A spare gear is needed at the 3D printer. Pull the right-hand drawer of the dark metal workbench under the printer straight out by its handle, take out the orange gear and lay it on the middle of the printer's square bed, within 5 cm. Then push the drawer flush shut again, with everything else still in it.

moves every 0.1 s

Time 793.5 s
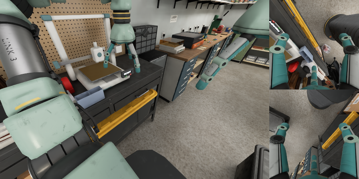C538 R555530296500600500432500573142t500418647i571541647m429541647e587493237 L488545352500600500568500427142t500582647i571459647m429459647e425490320

R500499498 L500498498
R500496498 L500496498
R500490498e499492502 L500490498e502491502
R500481498e500483502 L500481498e502482502
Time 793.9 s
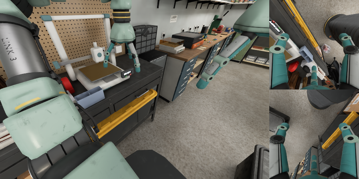C538 R555529296500600500432500573142t500418647i571541647m429541647e587493237 L488544352500600500568500427142t500582647i571459647m429459647e425491320

R500473498e499475502 L500472499e502474501
R500468498e497472501 L500467498e503472500
R500469498e496473501 L500469498e503473500
R499472498e498475501 L500472498e502475501
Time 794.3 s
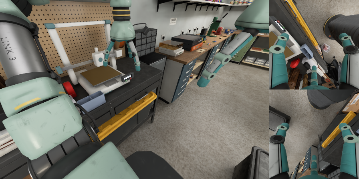C538 R555528296500600500432500573142t500418647i571541647m429541647e586492237 L488543352500600500568500427142t500582647i571459647m429459647e426489320

R500475498e500476501 L499475498e502476502
R500477498e501477502 L500477499e501476503
R500482498e504481503 L500482498e500479504
L500490498
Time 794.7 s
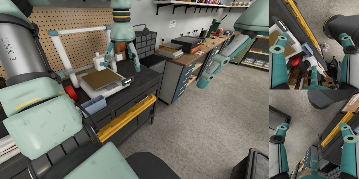C538 R555529296500600500432500573142t500418647i571541647m429541647e586493237 L488544352500600500568500427142t500582647i571459647m429459647e426491320

R500497498
hold
hold
hold
hold
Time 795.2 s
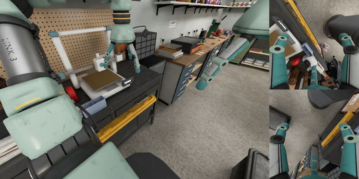C538 R555530296500600500432500573142t500418647i571541647m429541647e587493237 L488545352500600500568500427142t500582647i571459647m429459647e425490320

L491496497502499497500t500494500i495503500m505503500
L480494496503499494500t500488500i489506500m511506500
L465495495505498489500t500489500i490506500m510506500
L456498494507498485500t500491500i491505500m509505500
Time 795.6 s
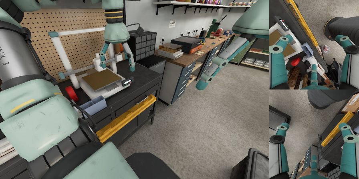C538 R555530296500600500432500573142t500418647i571541647m429541647e587493237 L484544352504600502569498428130t500573647i563464647m437464647e416494318

L459507496509499483500t500494500i490506500m510506500
L469516500510501483500t500495500i490506500m510506500e447559490
L482525505511503483500t500495500i491505500m509506500e457559492
L501534512513505481500t500493500i490506500m510506500e467562498
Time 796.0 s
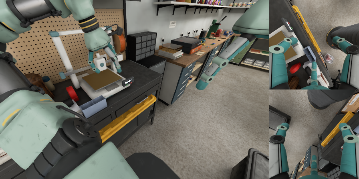C538 R555530296500600500432500573142t500418647i571541647m429541647e588493238 L471549353528595514568491427104t500564647i550471647m450471647e396515313

L519542516515507480500t500492500i490506500m510506500e476558502
L535547519514507479500t500492500i490506500m510505500
L543546519512505480500t500492500i490506500m510506500
L547546517508503480500t500491500i489506500m511506500
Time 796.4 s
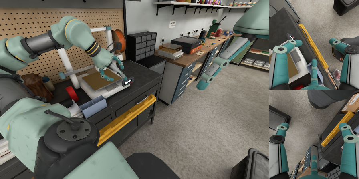C538 R556530296500600500432500573142t500418647i571541647m429541647e588493237 L481564360553581526559487420080t500554647i539478647m461478647e389535315

L547547517505502482500t500491500i490506500m510506500
L545550517501500485500t500489500i495503500m505503500
L541552520498498490500t500488500i496502500m504502500
L538554522496497496500t500488500
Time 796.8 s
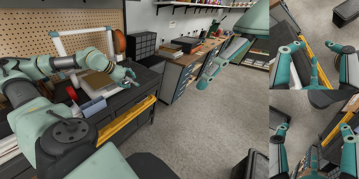C538 R555530296500600500432500573142t500418647i571541647m429541647e588493237 L498582367567569527554479419058t500541647i530483647m470483647e393543324

L535556525496497502500t500494498i490506497m510506497
L534556525496497508500t500496500i499500500m501500500
L533556525497497513500t500498500
L534555524498497517500i504498501
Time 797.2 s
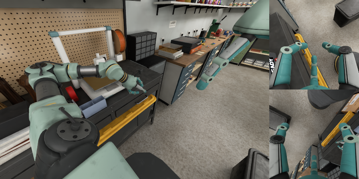C538 R555530296500600500432500573142t500418647i571541647m429541647e587493237 L511602376562574525558478422048t500534647i526484646m473484646e407554339

L535555523500497521500m498499500
L536554521502497525500e573539537
L535551518504497528500e581531533
L531545515506497529500
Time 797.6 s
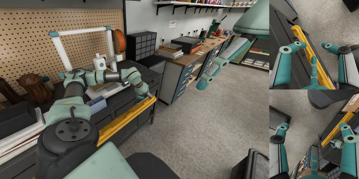C538 R555530296500600500432500573142t500418647i571541647m429541647e587493237 L521620383543587526563492423050t500533647i528484647m472483647e431567352

L525539511508498530500
L519532508510498530500
L513527507512499529500e571501509
L508522507514499528500e566493505
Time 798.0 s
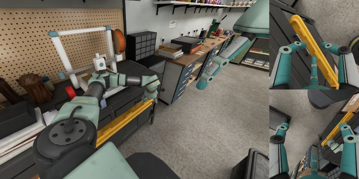C538 R555530296500600500432500573142t500418647i571541647m429541647e587493237 L530636388505593537561526426050t500533647i529484647m472483646e457571358

L502518508515500527500e563487502
L498514509516501526500e560484499
L494511510516502525500e555485496
L493507511515503521500e548486495
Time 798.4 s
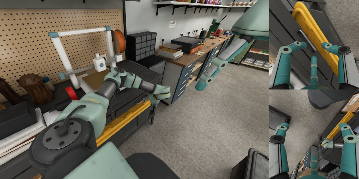C538 R555531296500600500432500573142t500418647i571541647m429541647e587493237 L529643392477581554547558433050t500533647i529484647m472483646e478567358

L492504509513503518500e538491494
L493501507510502513500e530495494
L495499504506501509500e520498495
Le511500497
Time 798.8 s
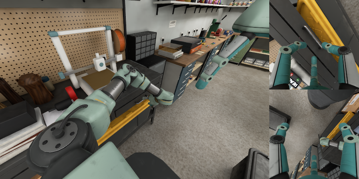C538 R555530296500600500432500573142t500418647i571541647m429541647e586493237 L526643396465568565533573441050t500533647i529484647m472483646e488562356

L499500499
L499499498501500500500
hold
hold
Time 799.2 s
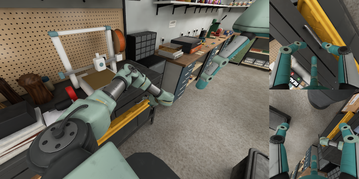C538 R555529296500600500432500573142t500418647i571541647m429541647e586493237 L526643396465567566532574441050t500533647i529484647m472483646e489562356

L497504504
L494510510
L490519519
L488522524
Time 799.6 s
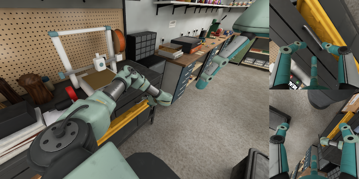C538 R555529296500600500432500573142t500418647i571541647m429541647e586493237 L525646398465567566532575442050t500533647i529484647m472483646e488565356

L486524525
L487522523500501500500
L489518519
L491515516t500496500i496502500m503502500
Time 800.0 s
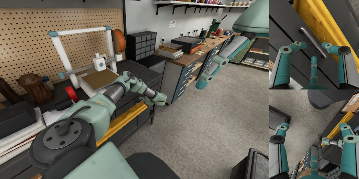C538 R555529296500600500432500573142t500418647i571541647m429541647e586493237 L520655408464567566532575441050t500533647i529484647m472483646e487572355

L493512512t500495500i495502500m504503500
L494510510t500495500i495502500e504510496
L495507507t500495500i495503500m504502500e507507497
L497503505t500495500i496503500m504502500e507502497
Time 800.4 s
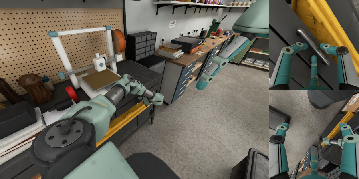C538 R555530296500600500432500573142t500418647i571541647m429541647e586493237 L518660413465567566531575441039t500527647i523486647m476486646e487576354

L498501502t500495500i496503500m504502500
L498500501t500495500i495503500m504502500
L498501501t500495500i495503500m504502500
L498501501t500495500i495503500m504502500
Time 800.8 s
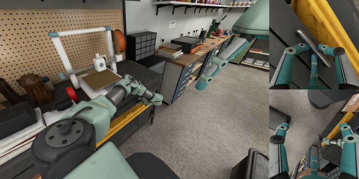C538 R555530296500600500432500573142t500418647i571541647m429541647e587493237 L517662414465567566532575441027t500520647i518489647m481489646e488577354

Lt500495500i495503500m503502501
Lt500495500i495504500m503501501
Lt500499500i495504500m504502501
Lt500501500i494504499m505502500
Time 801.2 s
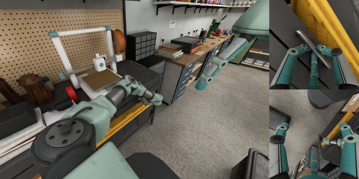C538 R555530296500600500432500573142t500418647i571541647m429541647e587493237 L517662414465567566532574441018t500517647i513491648m485492647e488577354

Li494505499m505503500
L500498498i494505499m505503500
L504498494i494505499m505503500
L509498488i494505499m505503500
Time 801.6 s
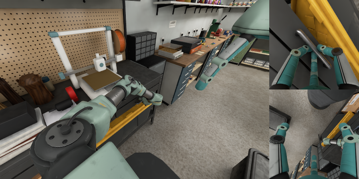C538 R555530296500600500432500573142t500418647i571541647m429541647e587493237 L517662414465567566532575441011t500518647i509493648m491495647e488577354

L516498481499500499500m506503499
L523498474497500499500t500493498i491509494m507504496
L530498468495500498500t500485493i481516485m517511487
L534498463493500497500t500478487i472521474m526516477
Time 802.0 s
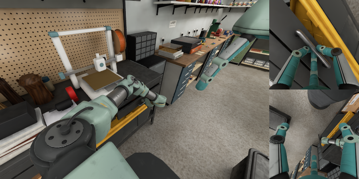C539 R555530296500600500432500573142t500418647i571541647m429541647e587493237 L523662407465569564533573440006t500515646i505492648m494496647e492576353

R500499498 L537498460491500495500t500478486i473521474m527516476
L539497458490500494500t500478487i473520475
L539496458490500494500t500479488i474519477
L540496457490500494500m527513478
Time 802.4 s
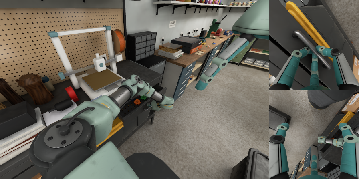C539 R555530296500600500432500573142t500418647i571541647m429541647e587493237 L536663394470577556537563432001t500513645i502494646m494499645e497575351

L540496457490499494500
R500499497 L540495457490499494500
L540495457491499494500
L539495458492500495500
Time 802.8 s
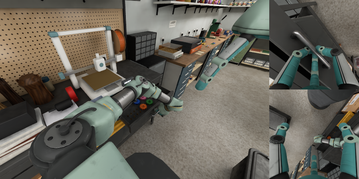C539 R555530296500600500432500573142t500418647i571541647m429541647e587493237 L548663380474585546542553426001t500513645i502494645m494500645e504575348

L538495459494500496500
L536495461e528507482
L532495466
L527494471
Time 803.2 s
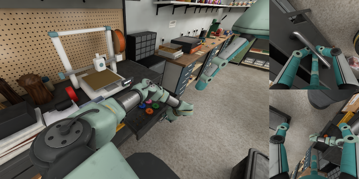C539 R555530296500600500432500573142t500418647i571541647m429541647e586493237 L560664367477588542543548423000t500512645i501494645m494500645e512577343

L520494478
L515494484
L509494490
hold
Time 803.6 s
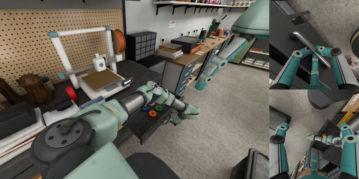C539 R554530296500600500432500573142t500418647i571541647m429541647e586493237 L565663362477588541543548423000t500512645i501494645m493500645e517577339

hold
L503494497
hold
Lt500485492i481515484m521509485
L503493497t500495498i493505496m508503496
L503492496t500501500i501500500m499500500
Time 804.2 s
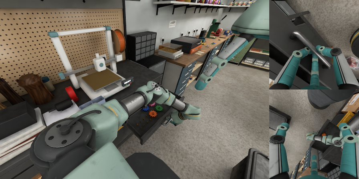C539 R554530296500600500432500573142t500418647i571541647m429541647e586493237 L566663362477588541543547423003t500514646i502493646m493500646e517577339

L503491496t500502500i502499500m499499500
L503491495t500502499i503499499m498499499
L503491495t500502499i503499499m498499499
L503491495t500509499i516495499m489493498
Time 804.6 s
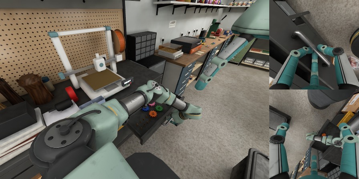C539 R554530296500600500432500573142t500418647i571541647m429541647e586493237 L566662361477588542543547423012t500519646i505491646m489496647e517576339

L504488493t500510500i518495500m489492499
L504483492499500500500t500507500i516497500m492493499
L504474492498499499500t500509500i518496500m491493500
L501464495496498498500t500514501i514494501m488492501
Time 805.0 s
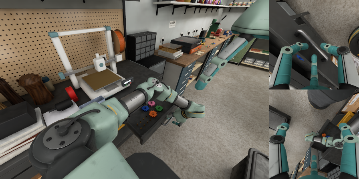C538 R554530296500600500432500573142t500418647i571541647m429541647e586493238 L568655359478589540544546423043t500531646i526486645m476487646e518572340

L491458504492496495500t500521501i516490501m482489501
L477458516488495494500i511492501
L463465528487494493500t500506499
L455475535487495493500
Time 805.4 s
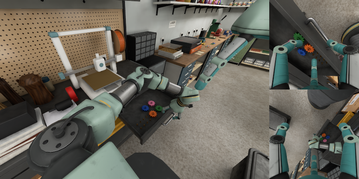C538 R554530296500600500432500573142t500418647i571541647m429541647e586493238 L560642365482595527551532420076t500548646i539477647m461478647e506563349

L451490536487495493500t500498500
L451503535488495493500e442510518
L456519528489495494500
L464529521492496495500
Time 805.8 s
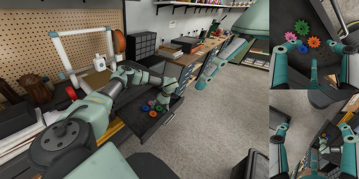C538 R555530296500600500432500573142t500418647i571541647m429541647e587493237 L545643375489599513557517420076t500546647i540477647m460477647e485564357

L474529513494497497500
L483522508496498498500
L491511504
hold
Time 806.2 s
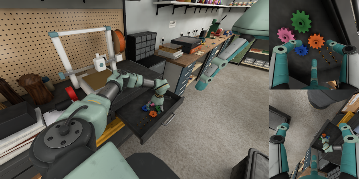C538 R555530296500600500432500573142t500418647i571541647m429541647e587493237 L538653379492599506560510421076t500546647i540477647m460477647e479570357

hold
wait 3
L500497498
L500496497
hold
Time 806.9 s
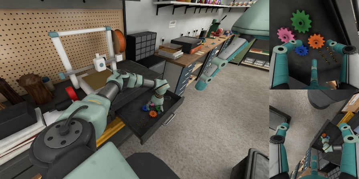C538 R555530296500600500432500573142t500418647i571541647m429541647e587493237 L538652379492599506560510421076t500546647i540477647m460477647e479570357

hold
hold
L499504497500498500500
L498510496500495500500
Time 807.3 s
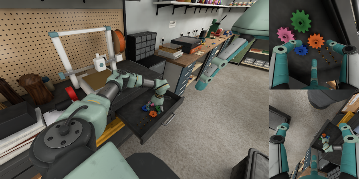C538 R555530296500600500432500573142t500418647i571541647m429541647e587493237 L538652379492599506561510421076t500546647i540477647m460477647e478570357

L498518495500493500500
L498522496500493500500
L499523496
L500520497t500496500i496502500m504502500
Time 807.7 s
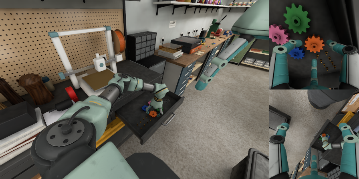C538 R555530296500600500432500573142t500418647i571541647m429541647e587493237 L537661378491599505567510426076t500546647i540477647m460477647e480575356

L500515498t500488500i490506500m510506500
L500511498t500488500i490506500m510506500
L499506499t500488500i490506500m510506500
Lt500498499i497502499m503502499
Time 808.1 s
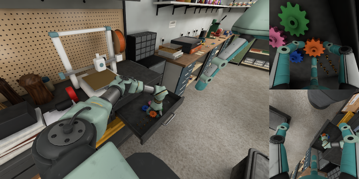C538 R555530296500600500432500573142t500418647i571541647m429541647e587493237 L537665378491599506567510426060t500536647i533481647m466481647e481578355

Lt500494498i491506497m510506497
Lt500488496i484509494m517510494
Lt500486496i482510494m518510494
L500501498
Lt500487496i483509495m517509495
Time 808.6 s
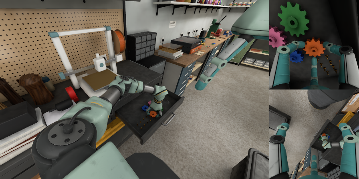C538 R555530296500600500432500573142t500418647i571541647m429541647e587493238 L537665378491599505567510426058t500536646i532482646m467481646e481578355

hold
hold
L499492498
L499482498
L498470499
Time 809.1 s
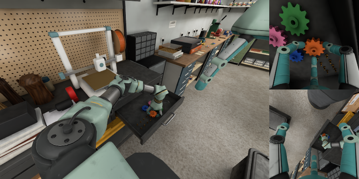C538 R555530296500600500432500573142t500418647i571541647m429541647e587493237 L537663378491599505567510426055t500535646i531481646m470483646e480576356

L497463500
L494455500501501500500
L492450501501502500500
L488443502501503500500i484511495
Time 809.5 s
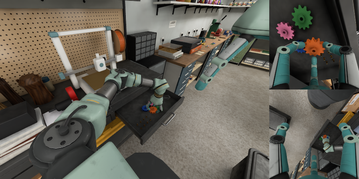C538 R555530296500600500432500573142t500418647i571541647m429541647e587493237 L536651378491599506566511426055t500535646i531481646m470483646e476567358

L486439503500503501500
L484436504500503501500
L484435504500503501500
L481436505500503501500
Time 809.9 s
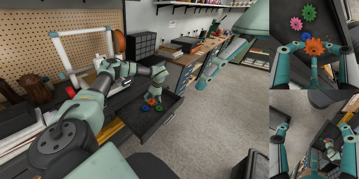C538 R555530296500600500432500573142t500418647i571541647m429541647e587493237 L530627380491599507563511423055t500535646i531481646m470483646e468554360

L478437505500503501500i484512495m514507496
L472441507500504501500
L465446509500504501500
L458453511500505501500
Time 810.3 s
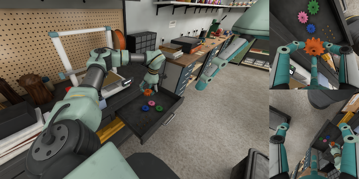C538 R555530296500600500432500573142t500418647i571541647m429541647e587493237 L521606383491599508559512420055t500535646i531481646m470483646e458543359

L451460513500504501500
L446469515500505501500
L442477516500504501500
L440486517501505501500
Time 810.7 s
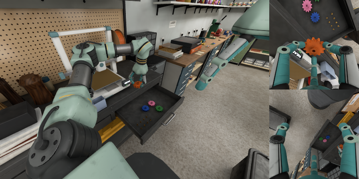C538 R555530296500600500432500573142t500418647i571541647m429541647e587493237 L503594389491599508554512417055t500535646i531481646m470483646e443538356

L439491517501504501500i484512494m514507495
L438495517501504501500
L438497518500504501500
L438498519500503501500
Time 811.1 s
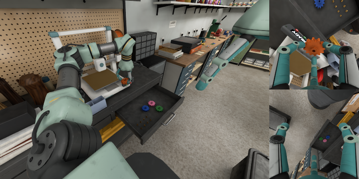C538 R555530296500600500432500573142t500418647i571541647m429541647e587493237 L481592396491599510550513414055t500535646i532481646m470483646e428541351

L439500520500503501500
L439502522501502501500
L441505523
L445506523
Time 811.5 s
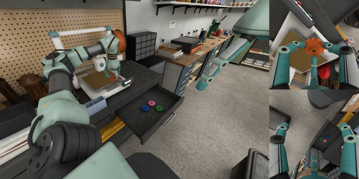C538 R555530296500600500432500573142t500418647i571541647m429541647e588493237 L459594404491599510547513413055t500535646i532481646m470483646e418545346

L451507521i485513494
L462505517
L473503511
L486500505
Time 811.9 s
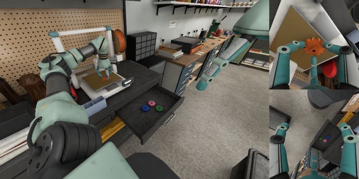C539 R555530296500600500432500573142t500418647i571541647m429541647e588493237 L445596411491599510547513413055t500535646i532482646m471482646e415548344

L494499501
hold
hold
hold
L496500504501500501500
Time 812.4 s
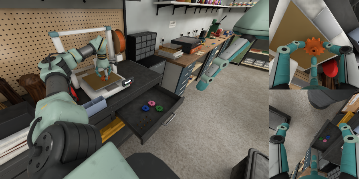C538 R555530296500600500432500573142t500418647i571541647m429541647e588493237 L443597412491599511547514413055t500535646i532482646m471482646e415548344

L491503510502500502500
L486506517503500503500
L484508520504501504500
L485508519504501504500
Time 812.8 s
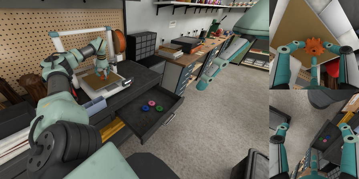C538 R555530296500600500432500573142t500418647i571541647m429541647e588493237 L439599418488598513546517413055t500535646i532482646m471482646e417547346

L488507515504500503500
L492507509
L496506504
L498506500501500501500
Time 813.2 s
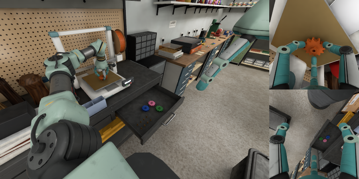C539 R555530296500600500432500573142t500418647i571541647m429541647e588493237 L435602422485598516546521414055t500535646i532482646m471482646e419548347

L500505499
L500503498i484512494m512508496
Lt500491498i488509496m509506497
Lt500497499i496503499m503502499
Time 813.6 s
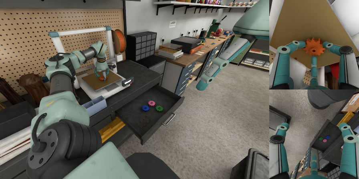C538 R555530296500600500432500573142t500418647i571541647m429541647e588493237 L435604423484597517546522414055t500536646i532482646m471482646e419548347

L500498498t500501500i501500500m499500500
Lt500502500i502499500m498499500
L500497498t500503500i503499500m497498500
Lt500504500i504498500m496497500
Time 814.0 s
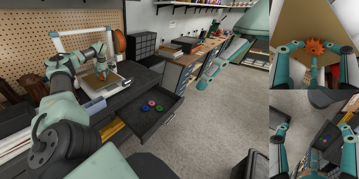C538 R555530296500600500432500573142t500418647i571541647m429541647e588493237 L435604423484597517546522414059t500537646i534481647m469482646e419548347

Lt500508500i506496500m492495500
Lm492496500
hold
Lt500502500
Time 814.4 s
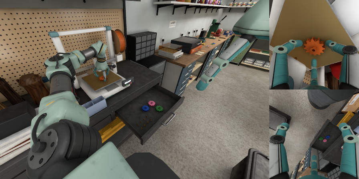C538 R555530296500600500432500573142t500418647i571541647m429541647e588493237 L435604423484597517546522414075t500545646i539477647m461477646e419548347

hold
L500498497
hold
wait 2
L501490497
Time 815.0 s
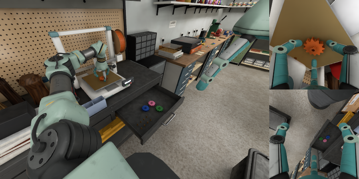C538 R555530296500600500432500573142t500418647i571541647m429541647e588493237 L435604423484597517546522414076t500546646i540477646m460477646e418548347

L503481495
L506471492
L510467489
L519469484
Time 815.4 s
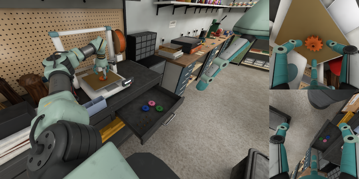C539 R555530296500600500432500573142t500418647i571541647m429541647e588493237 L437596421485597517546522414076t500546646i540477646m460477646e418546346

L530474478
L542482472
L550488467501500500500t500496500i496502500m504502500
L555495465503501501500t500493500i494503500m506504500
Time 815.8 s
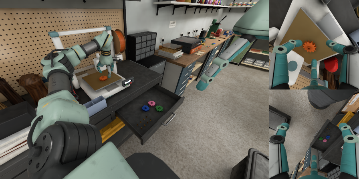C538 R555530296500600500432500573142t500418647i571541647m429541647e588493237 L450589413484597518546523414075t500545646i539477647m460477646e418545346

L558501465505501502500t500496500m505503500
L558507466507502503500i498501500m502501500
L558510466508502503500t500496500i496503500m504502500e521491510
L558512467508502502500i496503500
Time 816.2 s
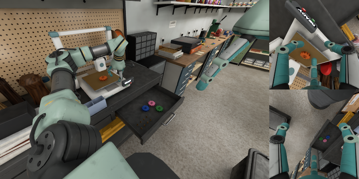C538 R555530296500600500432500573142t500418647i571541647m429541647e587493237 L468591402482595524543530415065t500541646i535480647m465480646e423543348

L558512467508502502500m504502500
L558514467507502502500t500497500i496502499m504502499
L557516468507502502500t500492498i489506497m511506497
L557519469507501502500t500498500i497502500m502502500
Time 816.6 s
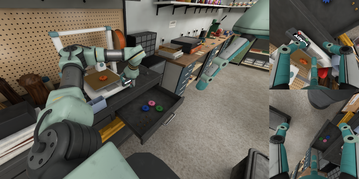C538 R555530296500600500432500573142t500418647i571541647m429541647e587493237 L492597390479591535540541418051t500534646i528484646m472483645e435540354

L556521470508501502500t500501501i503498501m498499501
L556523471508501502500
L555525471507502502500m497498501
L554527472507502502500
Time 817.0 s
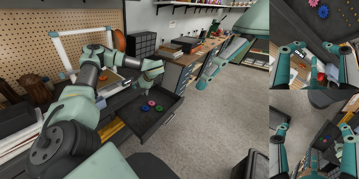C538 R555530296500600500432500573142t500418647i571541647m429541647e587493237 L511605380476587544537550422054t500535647i530482646m470483646e456540358

L554529472506502502500
L553530473506501502500e573510496
L553531474506501502500e574513491
L553531474507502502500e572512486
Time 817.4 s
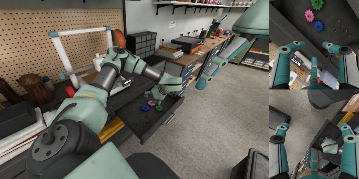C538 R555530296500600500432500573142t500418647i571541647m429541647e587493237 L530616371474582551534557425055t500535647i531482647m470482647e482543357

L553531474507502502500e571517481
L553531474507502502500
L553531474506501502500
L552532474506502502500
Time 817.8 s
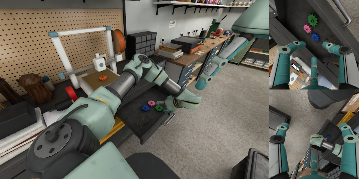C538 R555530296500600500432500573142t500418647i571541647m429541647e586493237 L547626364473577557532563429055t500535647i531482647m470482647e507549350

L551533474506502502500
L547538476506502502500e555533458
L540542479505501501500
L527546486504501500500
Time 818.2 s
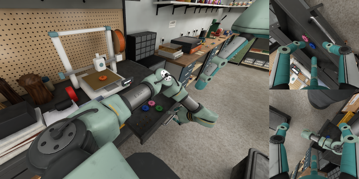C538 R554530296500600500432500573142t500418647i571541647m429541647e586493237 L565639356472572563528569434055t500535647i531482647m470482647e526561335

L513546493
L500539501
L492528507
L487515512
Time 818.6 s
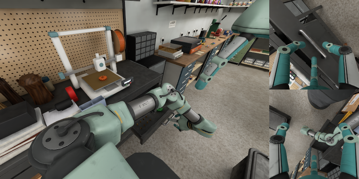C538 R554530296500600500432500573142t500418647i571541647m429541647e586493238 L569655354472570565528571435055t500535647i531482647m470482647e530573330

L484506516
L480500519
L477499522
L470498530
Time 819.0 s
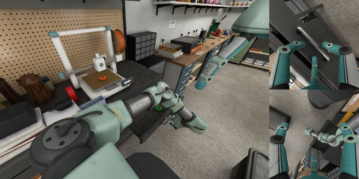C538 R554530296500600500432500573142t500418647i571541647m429541647e586493238 L563658360472571565528571435052t500535647i531482647m472486645e525573335

L464499538m496495502
L459499543e463499528
L457500545m495493502
L456500545m494492502
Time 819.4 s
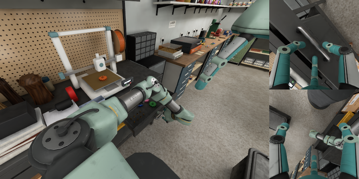C538 R554530296500600500432500573142t500418647i571541647m429541647e586493238 L551658374472571565528571435052t500535647i531482647m472487645e513572344

L456500545m494491502
L456499544
L456498544m493491502
L457498543
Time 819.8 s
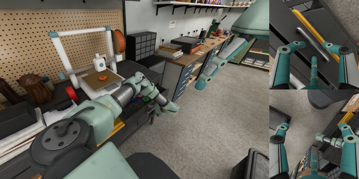C538 R554530296500600500432500573142t500418647i571541647m429541647e586493238 L538658387472571565528571435053t500535647i531482647m472484646e499570352

L458498542m492491502
L463498536
L469497530m491491502
L477497522m491492502
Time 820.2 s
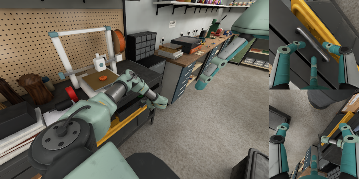C538 R554530296500600500432500573142t500418647i571541647m429541647e586493237 L525658401472571565528570435054t500535647i531482647m471482646e488569355

L481497518
L484498514
L486498512
L489498509
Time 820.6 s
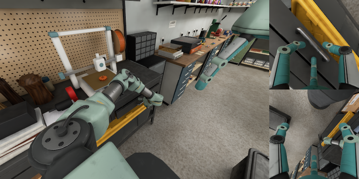C538 R555530296500600500432500573142t500418647i571541647m429541647e586493237 L519658408472571565528571435056t500535647i531482647m469481647e484569357

L491498507m493495502
L492498506
L493498505m493496501
L493498505
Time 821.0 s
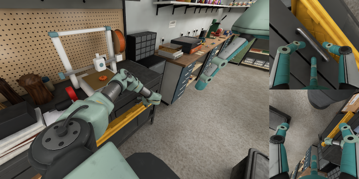C538 R555530296500600500432500573142t500418647i571541647m429541647e586493237 L517658410473571565528571435056t500535647i531482647m469481647e482569357

L493498504m494496501
L494498504m494496501
hold
hold
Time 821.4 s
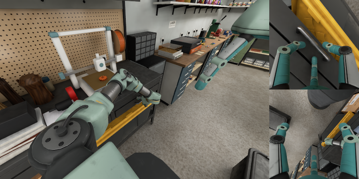C538 R555530296500600500432500573142t500418647i571541647m429541647e586493238 L516658411472571565528571435054t500535647i531482647m470484646e481569357

Lm492493502
Lm492492502
L496499501t500504500i503498500m489490501
L501498497t500510500i509495500m482485501
L506495490m480484500
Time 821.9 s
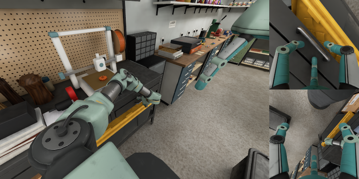C538 R555530296500600500432500573142t500418647i571541647m429541647e586493237 L517658410472571565528571435065t500542647i536479647m466481646e482569357

L514490482m479484500e510499499
L521485475i502499500m484487499
L528479470t500501500m493495499
L530473467m507506500
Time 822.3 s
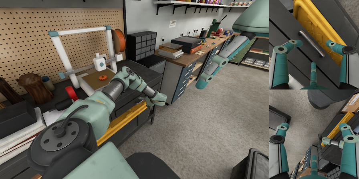C539 R555529296500600500432500573142t500418647i571541647m429541647e586492237 L523654403473571565528571435085t500545647i539477647m448468646e486566356

L529471469m511509501
L525473472m510508500
L519478478m506504500
L513484484m503502500
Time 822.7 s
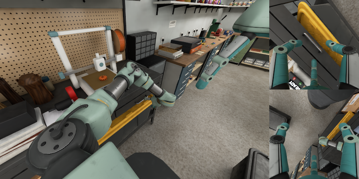C538 R555529296500600500432500573142t500418647i571541647m429541647e586493237 L533644393473571565528571435076t500545647i539477647m460476646e492559355

L506491491
hold
hold
L500498499
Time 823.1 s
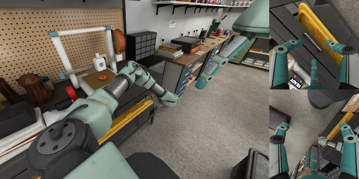C538 R555529296500600500432500573142t500418647i571541647m429541647e586493237 L534643391472571565528571435075t500545647i539477647m461477647e494558355

hold
hold
hold
hold
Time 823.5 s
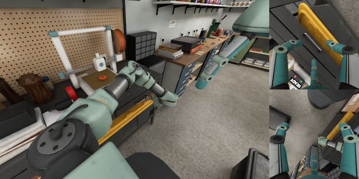C538 R555529296500600500432500573142t500418647i571541647m429541647e586493237 L534643391472571565528571435075t500545647i539477647m461477647e494558355

hold
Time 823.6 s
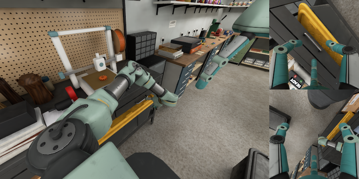C538 R555529296500600500432500573142t500418647i571541647m429541647e586493237 L534643391472571565528571435075t500545647i539477647m461477647e494558355

hold
hold
hold
hold
L500498499
done
